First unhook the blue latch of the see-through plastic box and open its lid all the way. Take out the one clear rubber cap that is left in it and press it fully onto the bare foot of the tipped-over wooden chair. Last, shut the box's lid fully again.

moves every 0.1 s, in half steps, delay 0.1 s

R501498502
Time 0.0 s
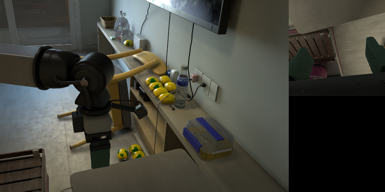C527 R478602376500600500531500405094e454553379

R509504526495500498500
R521514567485500496500
R529522596479500492500
R533524605476500491500
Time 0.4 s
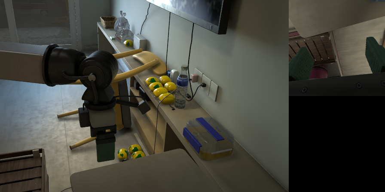C527 R482605387503600491531491405094e456555393

R535522605477498493500
R535522605477498493500
R533522605479500492500
R533522605479500492500
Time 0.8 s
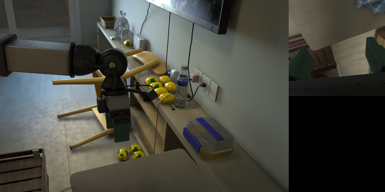C527 R489610409508596475531473409094e461561419

R533522605479500492500
R533522604476498491500
R533522604477498493500
R534520603477500493500
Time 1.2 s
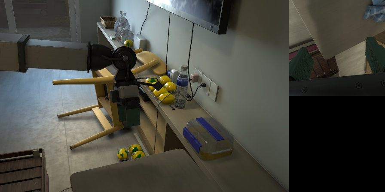C527 R496614431514590459529456415094e466568445

R535520605479500492500
R533522605479498492500
R533522604479498492500
R533520604477500493500
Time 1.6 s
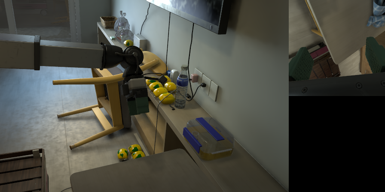C527 R503619453520581445526441423094e471576470

R533520604477500493500
R533520605479500492500
R534520603479500492500
R534522603477498493500
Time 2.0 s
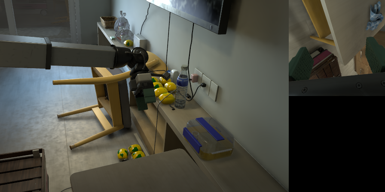C527 R510623474524570432522428434094e477585496

R535526594477498493500
R539530583476500491500
R546538565474500490500
R551546547472500491500
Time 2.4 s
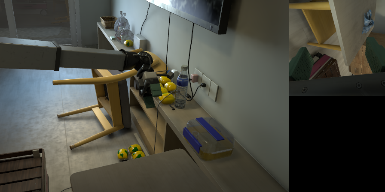C527 R518630492528554421518416449094e484598518

R558552527472498491500
R561560510472498491500
R561562495477500493500
R557564486482500495500
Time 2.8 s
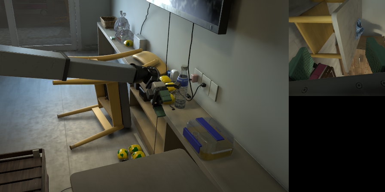C527 R531642495532536412512407466094e496618525

R543546488489500496500
R521522493
hold
R499498498500498500500
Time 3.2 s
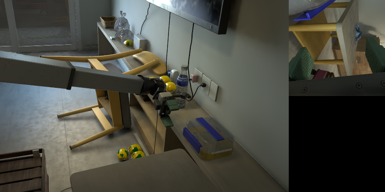C527 R536649494532531411510405471094e501626525

hold
R500498500500500500460
R508514499
R522542495
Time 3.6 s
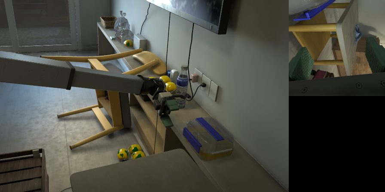C527 R536649494533531411510405471092e500626525

R531560491
R535562489
R533548485
R532532484
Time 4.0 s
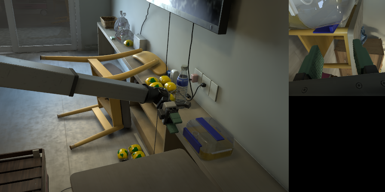C527 R544662491533531411510405471054e508638523

R528518483
R524510485
R517504490
hold
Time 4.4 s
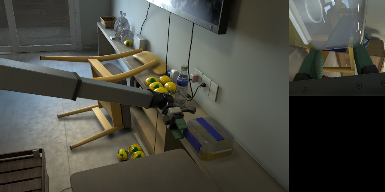C527 R548665488533531411510405471054e513641520

R502498499
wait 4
R500496500
hold
hold
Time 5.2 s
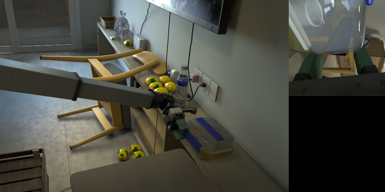C527 R549664488533531411510405471054e513641520

R500498500500500500497
R500498500500500500497
hold
R500498500500500500497
hold
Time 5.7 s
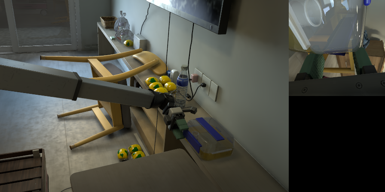C527 R549664488533531411510405471048e513641520

R499500498500500500497
hold
R502498499500500500497
hold
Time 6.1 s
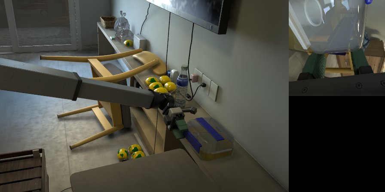C527 R549664488533531411510405471043e513641520

R500498500500500500497
hold
R500498500500500500497
R500498500501500502497
R500498500500500509497
R497494499495500519497
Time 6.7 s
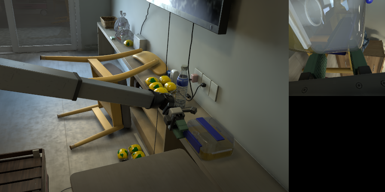C527 R549664488533530410510405472042e513641520

R497492499491500528497
R497490499490500531497
R497490499490500531497
R497490497490500531497
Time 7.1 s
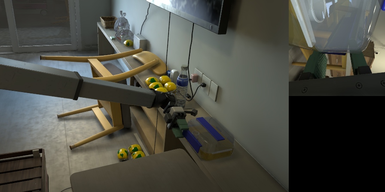C527 R548663488527530408529407478042e515640521

R497492499493500523497
R499496498499500512497
R499498498501502502497
R499498498500502500497
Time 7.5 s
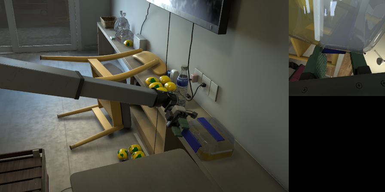C527 R548662488523529407541411483042e516640522

R500498500500500500497
R500498500501500502497
R500498500502500499497
R500500500502500499497
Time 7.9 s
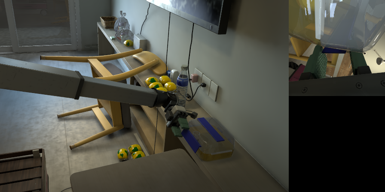C527 R548662488523528407541411483041e516640522

R500500500500500500497
R500498500501502502513
R500498500
hold
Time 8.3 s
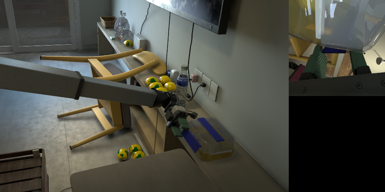C527 R548662488523528407541410483041e517640522

hold
hold
R501498497504500489500
R502500495509500476500
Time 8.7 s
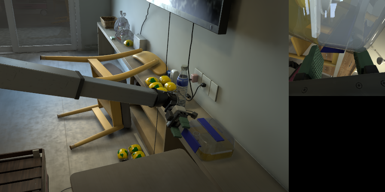C527 R548662488523529407541410482054e517640522

R504502494511500467500
R506502493512498464500
R503496492512498468500
R499490494509500476500
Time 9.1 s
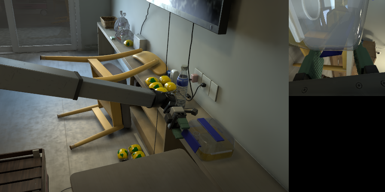C527 R548662487530530410519405475054e514640520

R494484496507500486500
R489480496
R487476495
R489474494
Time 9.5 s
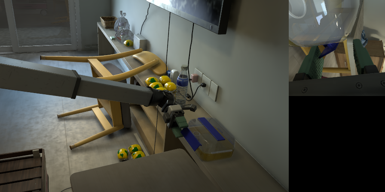C527 R547659485533531411511405471054e510636517

R492470497
R499464498
R505456502
R512448503500496500500
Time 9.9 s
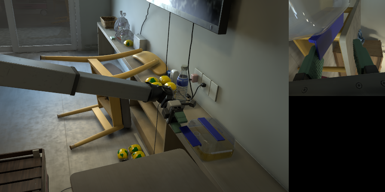C527 R546652485533531411511405471054e510629517

R518440507500494500500
R526430508499494498500
R533428510499494498500
R541428513498494501500
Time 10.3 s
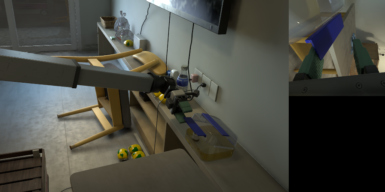C527 R551638487537531412512405471054e513617518

R548430516500492500500
R554436518500492500500
R556442519500492500500
R562450521500494500500
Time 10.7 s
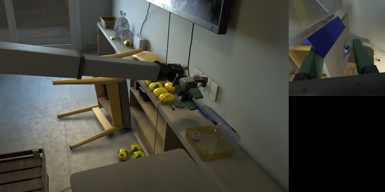C527 R562625491541531414514405472054e521605521

R562456521500494500500
R560464522500494500500
R554474518500494500500
R546480515
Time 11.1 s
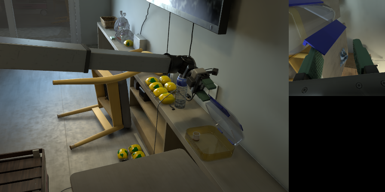C527 R574618495545531416515405473054e531598524

R538486512499496498500
R533488511499496498500
R531492510500496500500
R531492510
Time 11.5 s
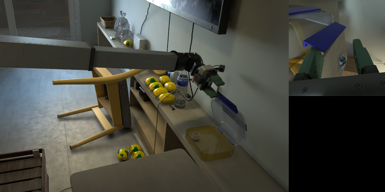C527 R581615498547531417515405473054e538596526

R523496507500498500500
hold
R502498499
hold
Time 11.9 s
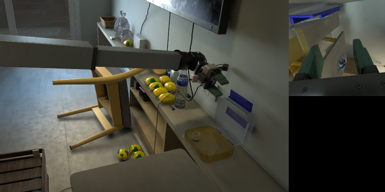C527 R584615499548531418515405473054e540596527

hold
hold
hold
hold
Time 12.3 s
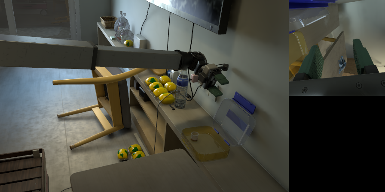C527 R584615499548531418515405473054e540596527

R474504496507488510500
R448510492513478519500
R441514489516474521500
R449518489519472522500
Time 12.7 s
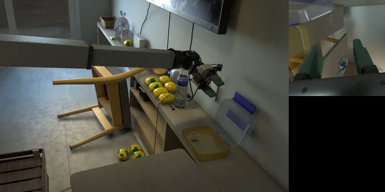C527 R576617497554541426528409469054e529593522

R460520489519472522500
R467522490517474523500
R479526492516474521500
R486526493518472521500
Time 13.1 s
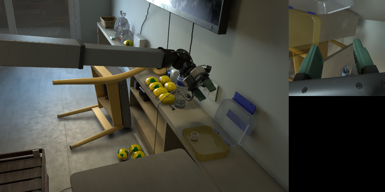C527 R570622495558559444549419466054e520590512

R490528491519472522500
R491528491517474523500
R491530491517474523500
R490530491516474521500
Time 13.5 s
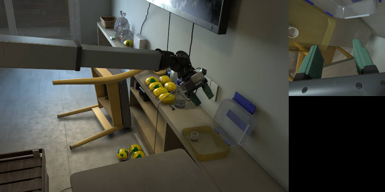C527 R567629494556574464567433468054e518589501

R490528491516472521500
R490528491517472523500
R490528491519474522500
R490528491519474522500
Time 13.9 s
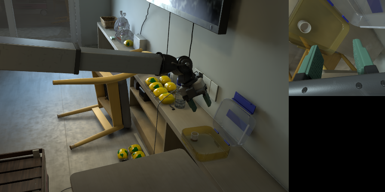C527 R565635492549586484582449476054e519589491

R489528490517474523500
R487528490516472521500
R488528492516472521500
R490528493517474523500
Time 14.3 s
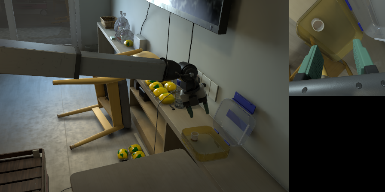C527 R563641490536593503593465488054e523592480

R494530496517474523500
R495532498517472523500
R498532501517472523500
R502532504516474521500
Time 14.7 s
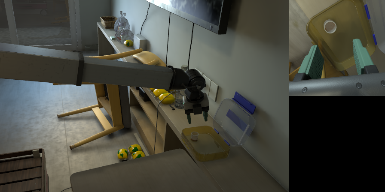C527 R562648490518596520598481504054e530597473

R503534503516474521500
R502536504517474523500
R502536505519474522500
R505532507516474521500
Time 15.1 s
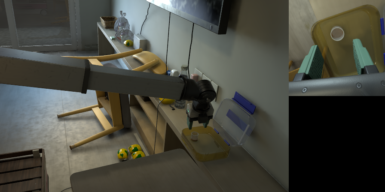C527 R562656491497594534598495521054e540605468

R503518503510484513500
R503506501504494505500
hold
R500498500
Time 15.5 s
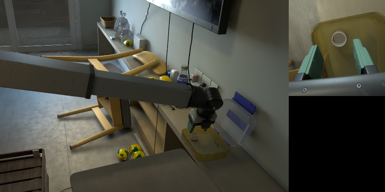C527 R563658492489592538596500528054e545608467

R500502500500500500490
R502520505
R506540513
R504546514
R503540507
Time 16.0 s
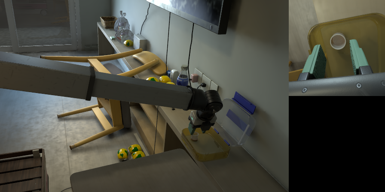C527 R563664493489592538596500528044e546615468

R501532502
R500528500
R500518500
hold
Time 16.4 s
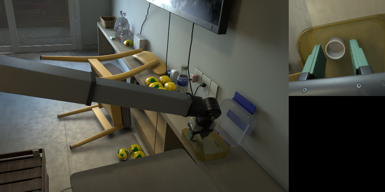C527 R563671494489592538596500528044e546620469

R500498500
hold
R500498500498500501497
R500498500
hold
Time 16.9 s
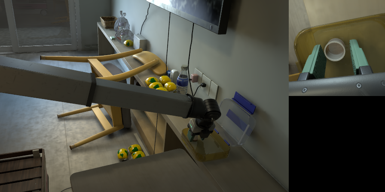C527 R563671494489592537596500528041e546620469

R500498500500500500497
hold
R500498500500500500497
hold
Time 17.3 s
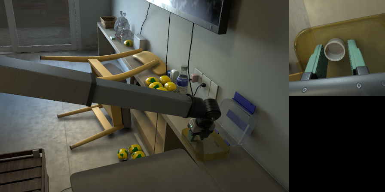C527 R563671494489592537596500528035e546620469

R500498500500500500497
hold
R500498500502500499497
hold
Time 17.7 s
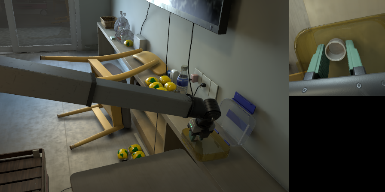C527 R563671494489592537596500528030e546620469

R500498500500500500497
hold
R500498500500500500497
hold
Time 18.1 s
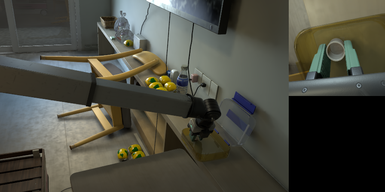C527 R563671494489592538596500528026e546620469

R500500500500500500497
hold
hold
R500494500498500501497
R500470500495498498500
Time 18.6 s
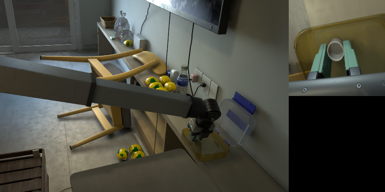C527 R563671494489592537596500528024e546620469

R500446500489496496500
R497440503482494493500
R498450510477492493500
R496466517474490490500
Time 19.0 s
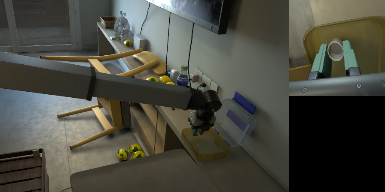C527 R563662494491596528595500531023e545608475

R496480521470488487500
R493488525468488486500
R494490527465488485500
R494492527465488485500
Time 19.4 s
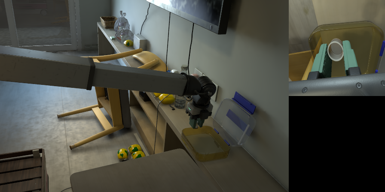C527 R562658499498600506592499539023e540604489

R492494532465488485500
R492496536467488484500
R490500542468486481500
R489502544470486481500
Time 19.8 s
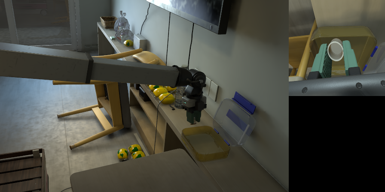C527 R561657506511598482588499548023e533605507

R489502544470488481500
R490502546467488480500
R491502543467486480500
R492508536469486479500
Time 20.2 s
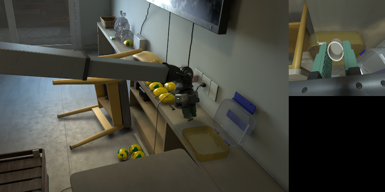C527 R558658515527588461583499556023e523610524

R494512527471488478500
R498518514472488477500
R498522505472488477500
R498526501472488475500
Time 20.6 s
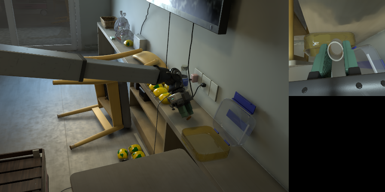C527 R558661520544573447577499564023e515621533

R500526500472486475500
R498524501474488476500
R498524501479490481500
R499520503485492487500
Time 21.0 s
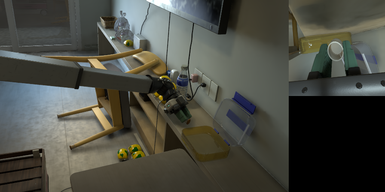C527 R557666520558555440572499570023e509632536

R500520500492496492500
R502510499
hold
R499500498500500500500
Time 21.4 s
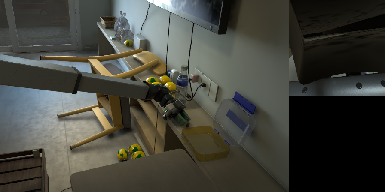C527 R557670520564546439569500572023e507639537

hold
R500500500500500500519
hold
hold
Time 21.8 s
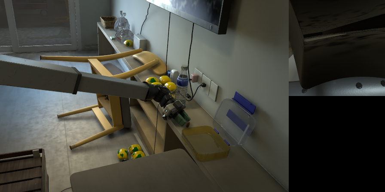C527 R557670520564546439569500572028e507640537

hold
R501496497501500502500
R501496497509500511500
R503496497520500522500
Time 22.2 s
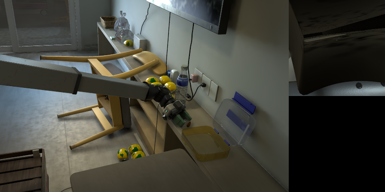C527 R557670520564546439569500572042e507639537

R505494496527500525500
R503492497527500527500
R501494497526500528500
R503496497526500528500
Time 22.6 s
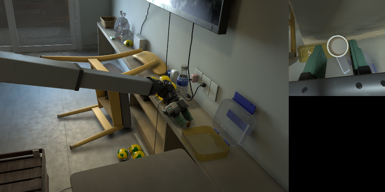C527 R558669519553568450569500572042e513628531

R505500496526500528500
R505504496527500527500
R505504496527500527500
R507504495525500526500
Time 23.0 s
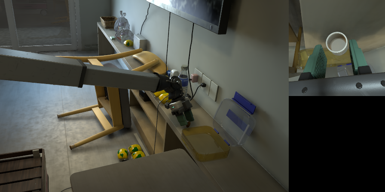C527 R559670519537586464569500572042e521621523

R505504496525500526500
R503506497527500527500
R505506496527500527500
R503510497526500528500
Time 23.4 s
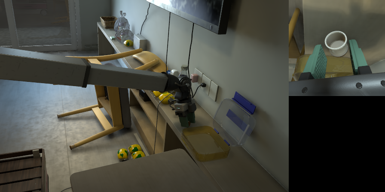C527 R559671518522595479569500572042e528618517

R503512497526500528500
R503512497524500524500
R502506499515500515500
hold
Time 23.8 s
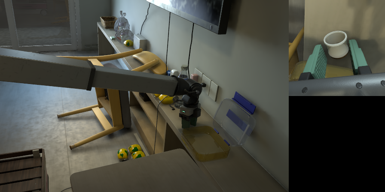C527 R560674518502600499569500572042e538619508

R499498498501500502500
hold
R500498500500500500497
R500498500
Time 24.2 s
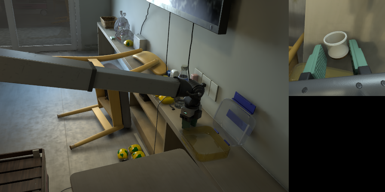C527 R560674517500600500569500572042e539619507

hold
R500498500500500500497
R500498500
R500498500500500500497
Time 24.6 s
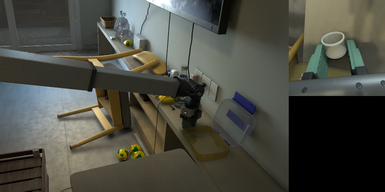C527 R560674518500600500569500572036e538619507

hold
R500498500500500500497
hold
R500498500500500500497
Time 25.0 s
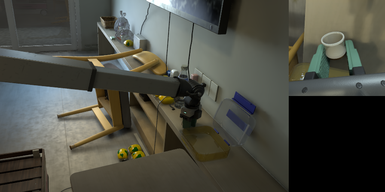C527 R560674518500600500569500572031e538619508

hold
R499498498500500500497
hold
R502498499500500500497
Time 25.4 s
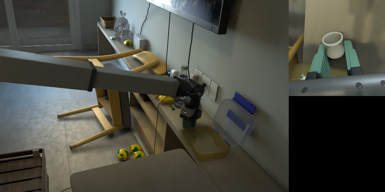C527 R560674518500600500569500572027e538619507

hold
R500498500
R496494500500500500497
R485470500500504500500
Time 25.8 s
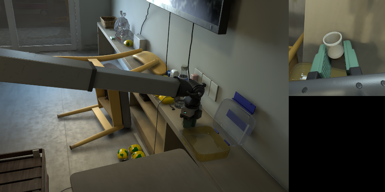C527 R560674518500600500569500572025e538619507

R469444503500508500500
R450430505498516501500
R435432507498522501500
R418438508498530501500
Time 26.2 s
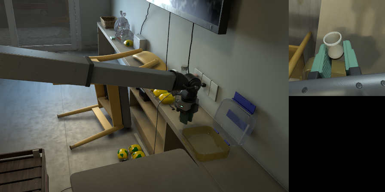C527 R552663518500600499575501566024e529607508

R408442510498534501500
R403448514497536499500
R402458517497536499500
R399470523496536502500
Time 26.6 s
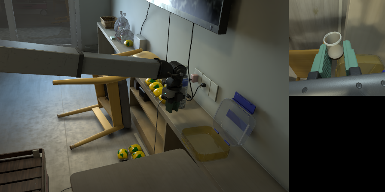C527 R533652521500600497589501546024e509598511

R398480527496536502500
R397488530498536501500
R395492533498536501500
R395494533498534501500
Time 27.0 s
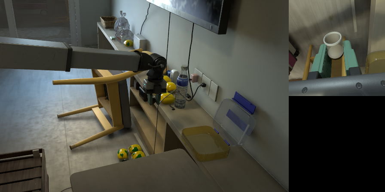C527 R512648526499600496598502522024e489595517

R395494535498534501500
R395494533498536501500
R395492533498536501500
R393492534498534501500
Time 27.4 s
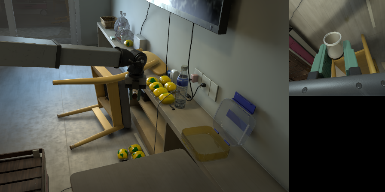C527 R489647534497600494600502496024e469594523

R395494533498534501500
R395494533499536503500
R395492535499536503500
R395492535498536501500
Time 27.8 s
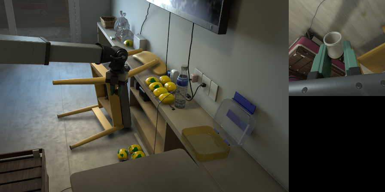C527 R467646541495600493596503471024e449592529

R395494535498536501500
R395494533498534501500
R395492533498534501500
R395492533498536501500
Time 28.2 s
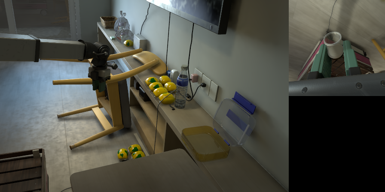C527 R448645547494600493587502450024e434592534

R395492535498536501500
R395494535499534503500
R395496535499534503500
R396502533498530501500
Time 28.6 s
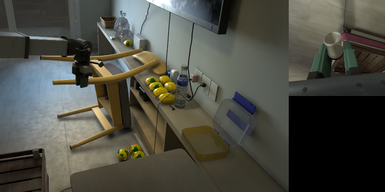C527 R423644556491599493569501428024e410590541

R396508533498524501500
R397518534499520503500
R400524535499516503500
R404528536500510500500
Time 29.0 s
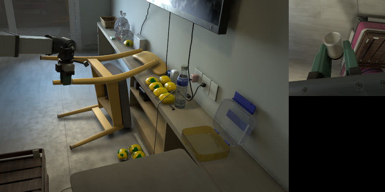C527 R401647563490599493556500417024e391594547

R411528535500508500500
R421528535501506502500
R437524535501506502500
R462514523
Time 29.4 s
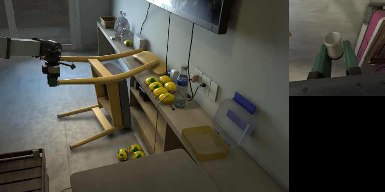C527 R383654570490599493551500414024e376599553

hold
hold
hold
hold
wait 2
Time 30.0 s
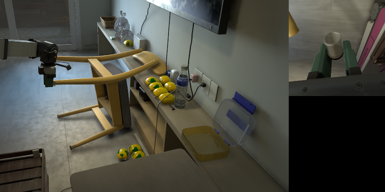C527 R380655572489599494550500413024e375600554

R501496497
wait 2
R502498499
R499500503500500500497
R482508519500500500497
R464516538500500500497
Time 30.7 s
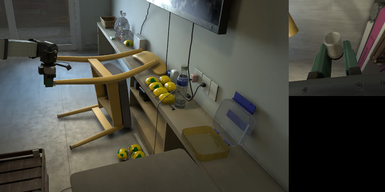C527 R380655573489599494550500413024e374600556

R459518546500500500497
R463516545500500500497
R478512538502500499497
R488508532502500499497
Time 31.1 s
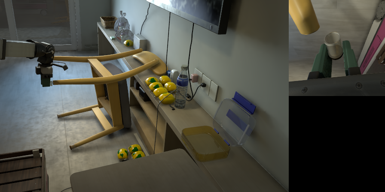C527 R372659582490599493550499413023e367604564

R501504522500500500497
R508500514501500502497
R515498509501500502497
R517498508
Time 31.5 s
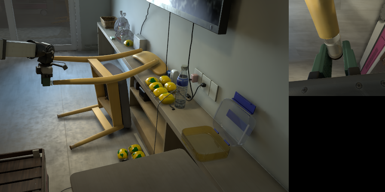C527 R372660586489599494550500413024e369605568

R517500508
R520502511501500497497
R523502512
R522500510500500500497
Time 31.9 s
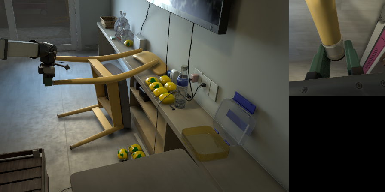C527 R375661588489599494550500414029e371605570

hold
hold
R504498500501502497500
R504498498501502497506
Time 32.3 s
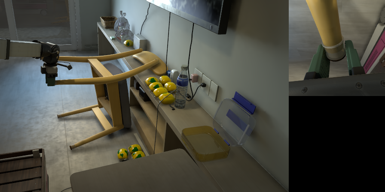C527 R376661589489599494551500414031e373606571

hold
hold
R501496497500500500510
R501496497498500501509
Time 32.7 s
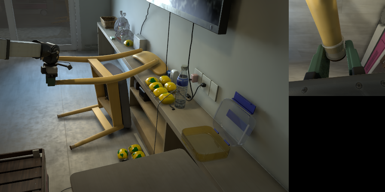C527 R377661589490599494550500413041e373606570

hold
hold
R493498494
R478498486
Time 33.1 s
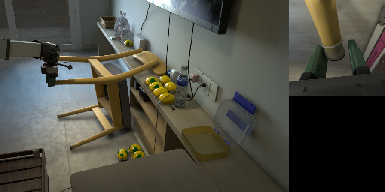C527 R377661589489599493550500413040e372606570

R476498484
R485496491
hold
hold
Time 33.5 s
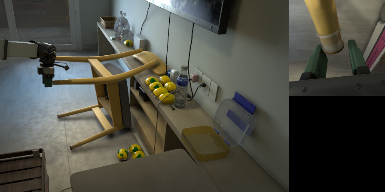C527 R373661587489599493550500413040e369605568

hold
R501498497502500499460
hold
R502498499500500500500
hold
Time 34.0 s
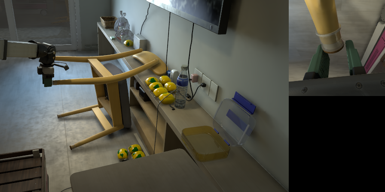C527 R373661587490599494550500413001e369605568

hold
hold
R503496501
R508498503
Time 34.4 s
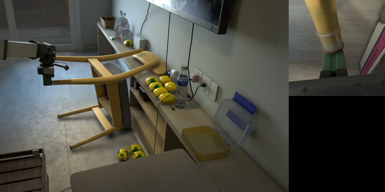C527 R373661587489599494550500413000e369605568

R513498505
R517500508
R517500508
R520500511
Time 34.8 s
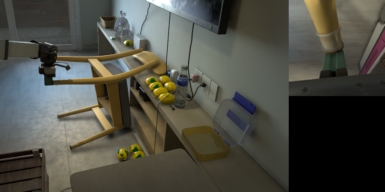C527 R375661588489599493550500414000e371606569

R518500512
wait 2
R510500509
R513502510
R516502511
hold
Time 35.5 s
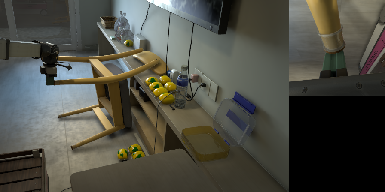C527 R376661588489599493550500414000e372606570

R516502511
hold
R508500508
R499498503
R493490499
R489484496
hold
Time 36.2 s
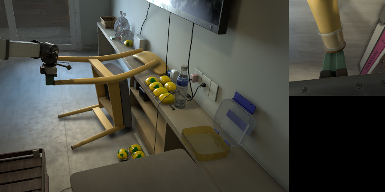C527 R375660588490599494550500413000e371604569

hold
hold
hold
hold
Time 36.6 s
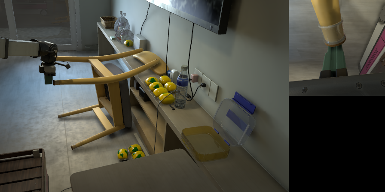C527 R374660588490599494550500413000e371604569

R499496498
R498496496
hold
hold
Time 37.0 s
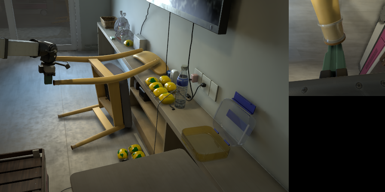C527 R374659588490599494550500413000e370604569

hold
R500498500500500500540
R500498500500500500540
R502498499500500500540
R502496499500500500540
R502496499500500500540
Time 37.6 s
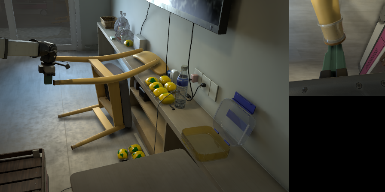C527 R374660588490599494550500413000e370604569

R499498498500500500540
R499498498500500500534
hold
hold
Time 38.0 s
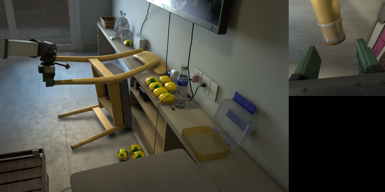C527 R374660588490599493550499413065e370604569

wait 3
R510500502500500500482
R516504506
R518504507
R518504507
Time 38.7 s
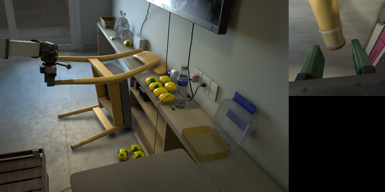C527 R376660589490599493550499413047e372605570

R518504507
R518504507
R512502503
hold
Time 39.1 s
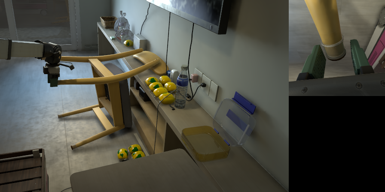C527 R380662590490599493550499413047e376606572

hold
hold
R500496500501500502497
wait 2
R501498497500500500497
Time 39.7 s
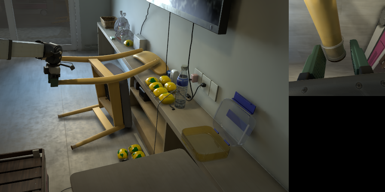C527 R380662590489599494550500413044e376606572

hold
R502498499502500499497
hold
R500496500500500500497
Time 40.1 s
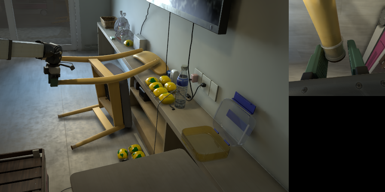C527 R380662590489599494550500413038e376606572

R499496498
R499498498500500500497
hold
R502498499500500500497
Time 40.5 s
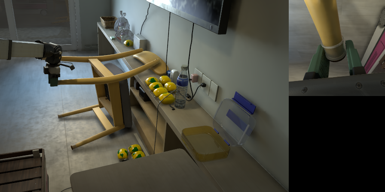C527 R380662590489599494550500413032e375606572

hold
R502496499500500500497
R501496497
R498496496
R496496495
R495496493
R495496493
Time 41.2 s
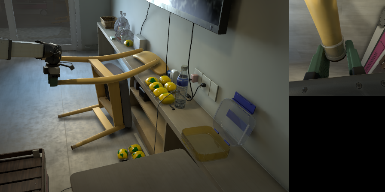C527 R379662590490599494550500414031e375606571

hold
hold
hold
R498496496498500501509
hold
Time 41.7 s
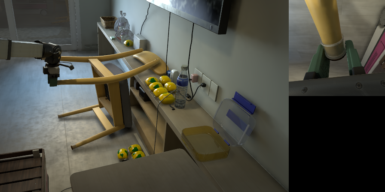C527 R379662590490599494550500414033e375606571

hold
hold
R502482499
R503454497
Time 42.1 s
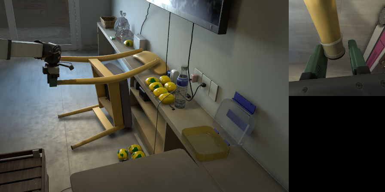C527 R379661589489599493550499414040e375605571

R511430491502496499500
R521420484501492497500
R539422474500488496500
R555430465499484494500
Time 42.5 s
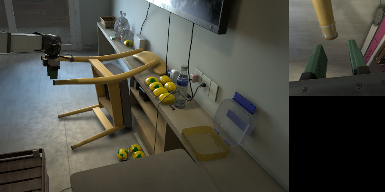C527 R382648587491599494553499415040e376595569

R568444457499480494500
R579460450499478494500
R586478442499478492500
R593490437499478492500
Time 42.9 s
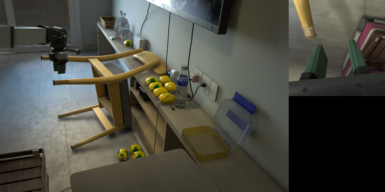C527 R399637576497600492566496425040e388584559

R595498438499478492500
R595500438499480494500
R595502438499480492500
R596502436499480492500
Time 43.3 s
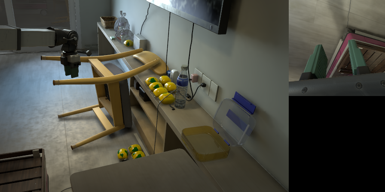C527 R419637564503600492577492436040e403584548

R596502436499478492500
R595502438499478494500
R595502438499480494500
R595502438499480492500
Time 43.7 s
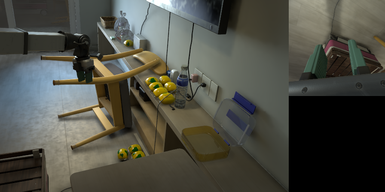C527 R438638550509599492585488449040e418585536

R595502438499478492500
R595502438499478492500
R594502437500480491500
R593500437500480491500
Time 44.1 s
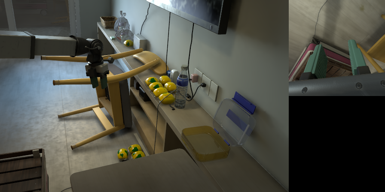C527 R458639538516599494591483463040e433586524

R593500439499480494500
R596502440499480494500
R595502438499480492500
R593502437499478492500
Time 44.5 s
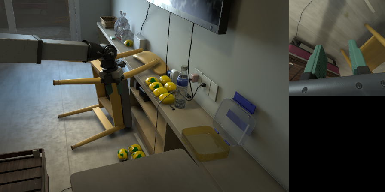C527 R478640525521598497595479476040e448587512

R595502438499478492500
R595502438499480494500
R593502439499480494500
R593502439499480492500
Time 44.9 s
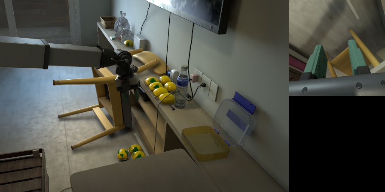C527 R498640512526597500596474491040e464589499

R593502439499480492500
R595500438499480492500
R595500438499478492500
R593502439499478492500
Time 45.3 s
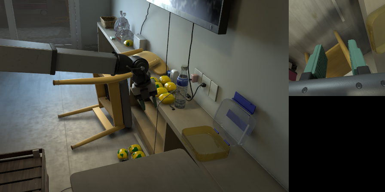C527 R515641501531595503595469504040e477590490

R592504440499480494500
R589508443499482494500
R584514448499484494500
R574524454500486496500
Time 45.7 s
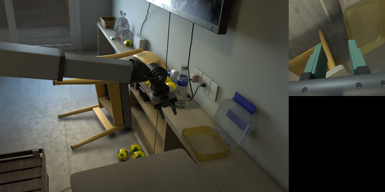C527 R536643487534594508592465519040e497593475

R566536460498490496500
R558546468498494496500
R552552470499496498500
R549552472499496498500
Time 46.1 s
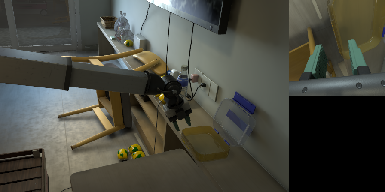C527 R547651481536593510590463524040e506599469

R537542479
R519520489
hold
hold
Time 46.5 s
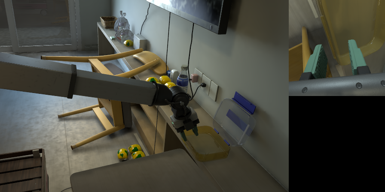C527 R554658477536593510589463526040e513607465

R498498501
hold
hold
R501500502
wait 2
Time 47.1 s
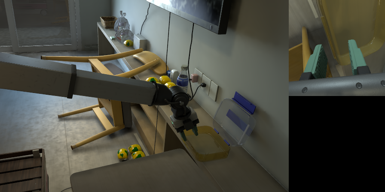C527 R554658477536593510589463526040e513607466

hold
R503518501
R505538502
R510540502
R512528503
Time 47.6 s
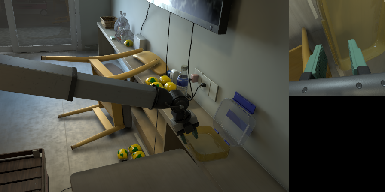C527 R555664478536593510589463526040e514613466

R518514505
R523504507
R525498507
R525496507
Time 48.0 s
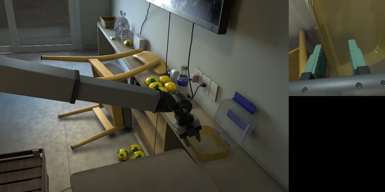C527 R559666479536593510589463526040e519615467

R525496507
R523494507
R515482504
R508466503
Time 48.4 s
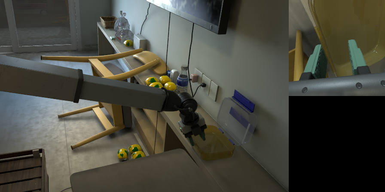C527 R563665480536593510589463526040e523613468

R508444503
R515426504
R529408507
R540398511
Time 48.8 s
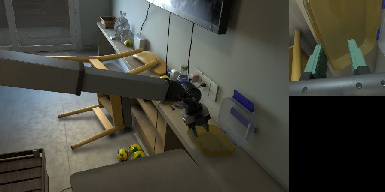C527 R567651481536593510589463526040e526601469

R545392513
R545396513
R547398512
R550402515
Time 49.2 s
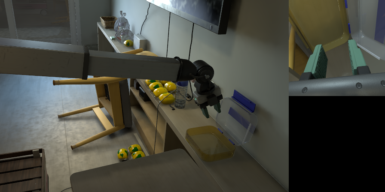C527 R576629484536593510589463526040e535581472

R560422517
R571444521
R580458524
R578466523
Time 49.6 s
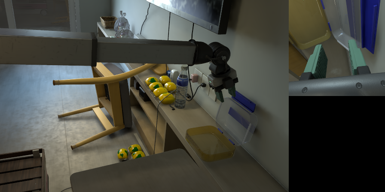C527 R590616488536593510589463526040e549569476

R550482515
hold
R500498500502500499500
hold
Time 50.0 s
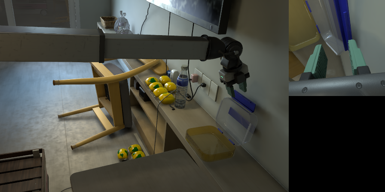C527 R597614490536593510589463526040e556567478

hold
R519510505500496500486
R537524510500492500500
R540530511
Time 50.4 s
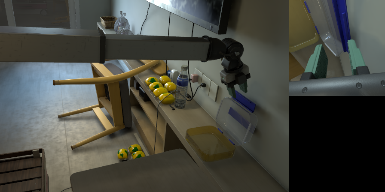C527 R600616491536593512588462528026e560569478

R527528508500496500500
R518526505
R512524503
R508516503
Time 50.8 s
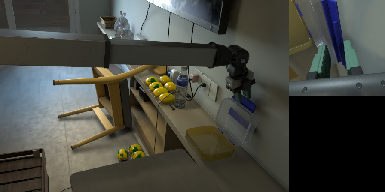C527 R605621492536593512588462529027e564574479

hold
hold
hold
hold
hold
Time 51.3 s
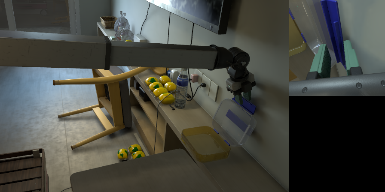C527 R605623493536593512588462529026e565576479

R500496500
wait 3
R500498500500500500497
hold
hold
R499498498500500500497
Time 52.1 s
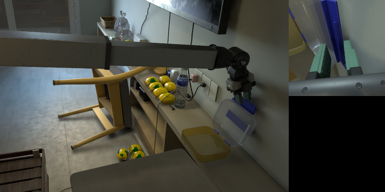C527 R605623493536593512588462529023e565575479

hold
R500498500500500500497
hold
R500498500500500500497
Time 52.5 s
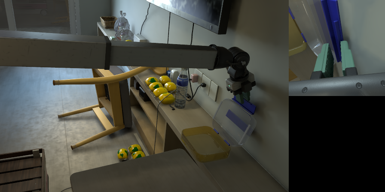C527 R605623492536593512588462530017e565575479

hold
R500498500500500500497
hold
R500498500500500500497
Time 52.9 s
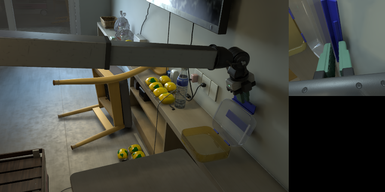C527 R605623492536593512588462530011e565575479

hold
R500498500500500500497
hold
hold
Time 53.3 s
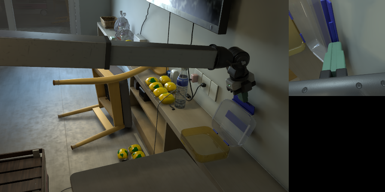C527 R605622492536593512588462530000e565575479

R489496494501500497500
R467492489504500489500
R448490481505500482500
R441492480506500480500
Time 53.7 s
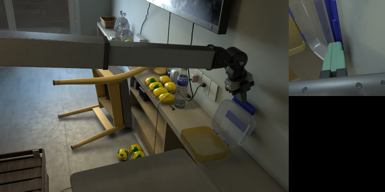C527 R601622491540591514586458529000e556576476

R441496480507500477500
R444502481509500476500
R444508481507500477500
R444510481507500477500
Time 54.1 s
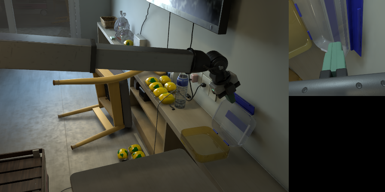C527 R589622487554582518578443526000e537580470

R444512483507500477500
R446518482507500477500
R459518485505500482500
hold
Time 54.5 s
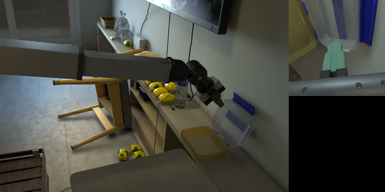C527 R577625483567571522567430523000e521588465

R497500499501500497500
hold
hold
R473534492495500513540
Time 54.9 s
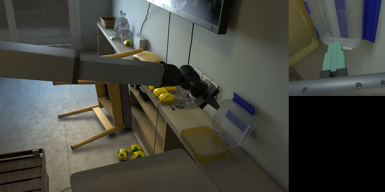C527 R576626483568569523566428522000e520588464

R447572484492500526500
R435590481490502533500
R435586481490502533500
R433586482490502533500
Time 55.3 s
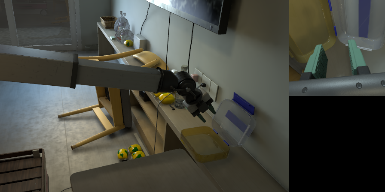C527 R566640480555581518577442525040e515597464

R435586483490502531500
R450576487492500526500
R467568490493500518500
R485556496496500511500
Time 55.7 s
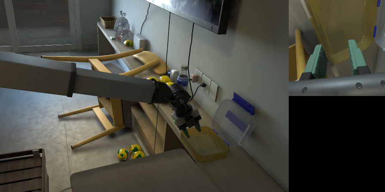C527 R554657476538592513587460528040e513608463

R500546500
R512530503
R520512506
R526500508
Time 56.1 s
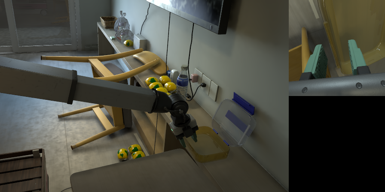C527 R554666476536593511588463528040e515614464

R527498508
R527498508
R528498509
R528498509
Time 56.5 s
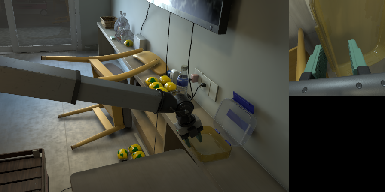C527 R560666478536593511588463528040e521614466

R525494507
R511476504
R500454500
R504432500501500497500
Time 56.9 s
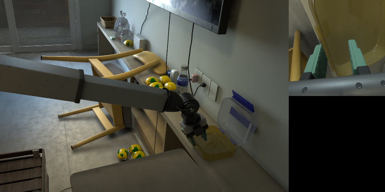C527 R564663479536593511588463528040e523610467

R519418505503500492500
R533406511503500492500
R541402513502500490500
R544398516502500490500
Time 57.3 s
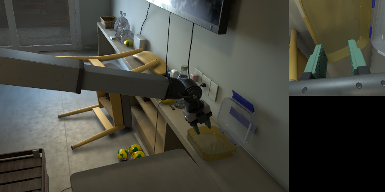C527 R567648480539591512587459528040e525599467

R543400514504500489500
R546404515505500491500
R550412515503500492500
R561432519502500495500
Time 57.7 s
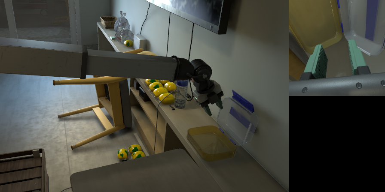C527 R578626484546588515584452527040e533578470

R571448521
R576464523
R571470523499500498500
R547480517
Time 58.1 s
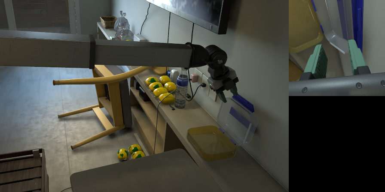C527 R592616488547587515583451526040e548571474

R518490505
hold
R499500498
hold
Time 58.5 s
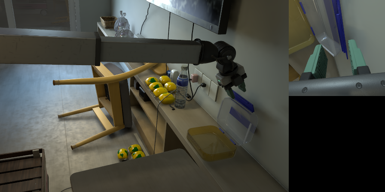C527 R596614490548587515582450526040e550570475

hold
hold
R500500500
hold
hold
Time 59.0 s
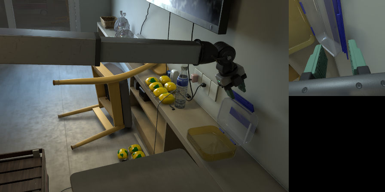C527 R596614490548587515582450526040e550570475

hold
R513506505499500503488
R526514510500500504500
R530520513500500504500
R525520511500500504500
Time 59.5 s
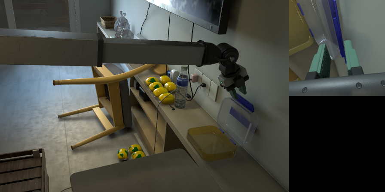C527 R600617491546588515584452527028e555572477

R518520507499500503500
R515518504
R512518503
R511518504
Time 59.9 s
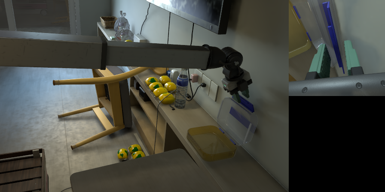C527 R604621493545588514584453527028e559576478

R505512502
hold
hold
hold
R500498500500500500497
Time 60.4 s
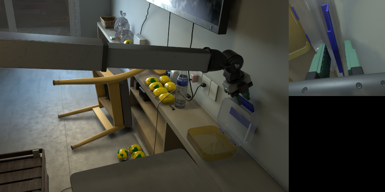C527 R604623493545588514584453527028e559578478

hold
R500498500500500500497
hold
R500498500500500500497
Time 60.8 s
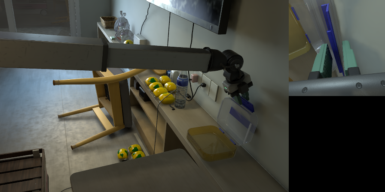C527 R604623493545588514584453527022e559578478

hold
R500498500500500500497
hold
R500498500500500500497
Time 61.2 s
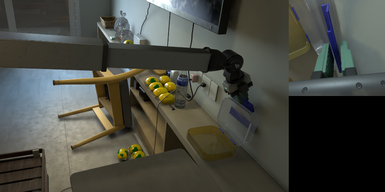C527 R604623493545588514584453527016e559578478

hold
R500498500500500500497
hold
R502498499500500500497
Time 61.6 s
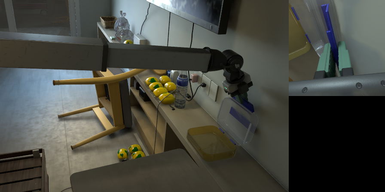C527 R604623493545588514584453527010e559578478

hold
hold
R500498500
R489496496500502496500
R467492490502502490500
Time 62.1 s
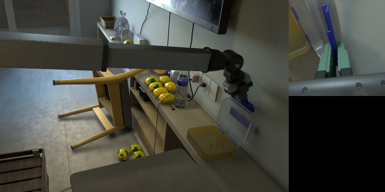C527 R604623493545588514584452527008e559578478

R449492483504500485500
R444494481506500484500
R446498482506500484500
R447502484506500484500
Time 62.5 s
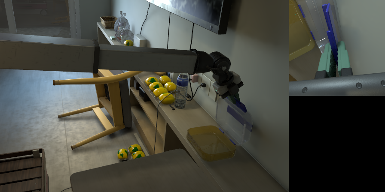C527 R593622489555582517578442525008e543580473

R446506482506500484500
R446510482506500484500
R449516483506500484500
R450520485505500482500
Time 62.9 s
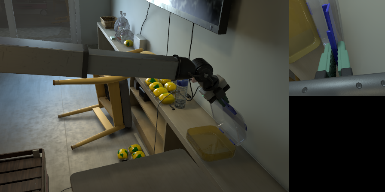C527 R583624486563575520571434523008e531583469

R462516488503500488500
R482508495502500495500
R497502499
hold
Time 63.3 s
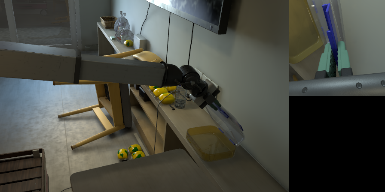C527 R577626484569569522566428521008e520589466

hold
R477514493498500505524
R454532485498500510500
R442546482496500511500
R444552483496500511500
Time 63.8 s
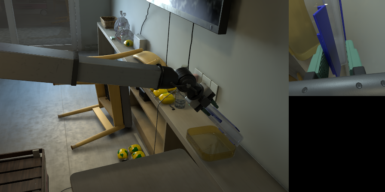C527 R569632481565573521570432522032e515593464

R450556485496500511500
R454560485498500510500
R461562486497500508500
R467560490499500507500
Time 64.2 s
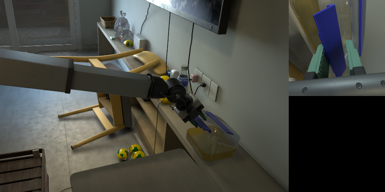C527 R560645478560577519574437524032e507602462

R475554493
R482546495
R487538495
R491534495
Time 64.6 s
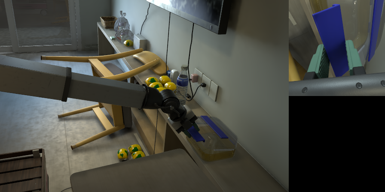C527 R555656477559579519575438524032e504611461

R495528498
R496522500
R490510498
R485498496
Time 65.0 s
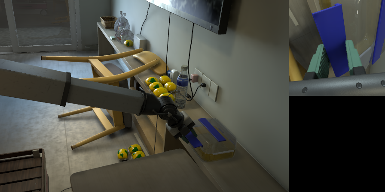C527 R554660477559579519575438524032e503615461

R482490493
R482488495
R489492496
hold
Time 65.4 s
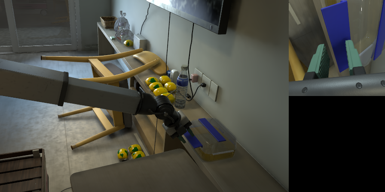C527 R551659476559579519575438524032e500613460

hold
hold
R485476496498500501526
R473452492
R465436489500500500500
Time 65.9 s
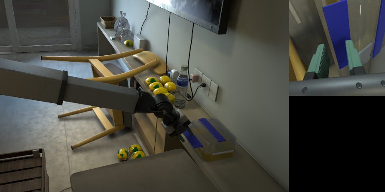C527 R548654475558579518575439524052e497609459

R464430488
R459420487
R457412486
R457406486
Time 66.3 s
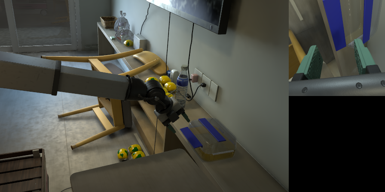C527 R540638472559579519575439524058e488595456

R459412487
R474442492
hold
hold
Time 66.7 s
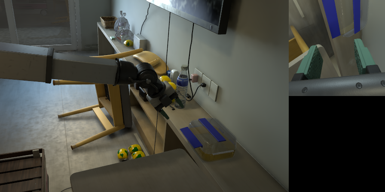C527 R534626470559579519575438524058e482584454

hold
hold
R500498500
hold
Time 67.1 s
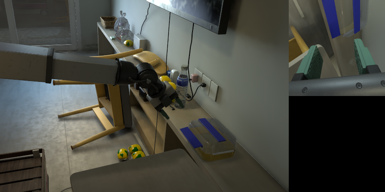C527 R534626470559579519575438524058e482584454

hold
hold
hold
hold
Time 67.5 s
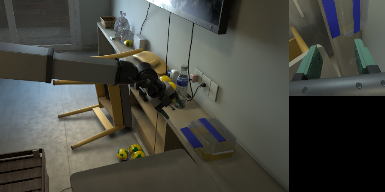C527 R534626470559579519575438524058e482584454

done
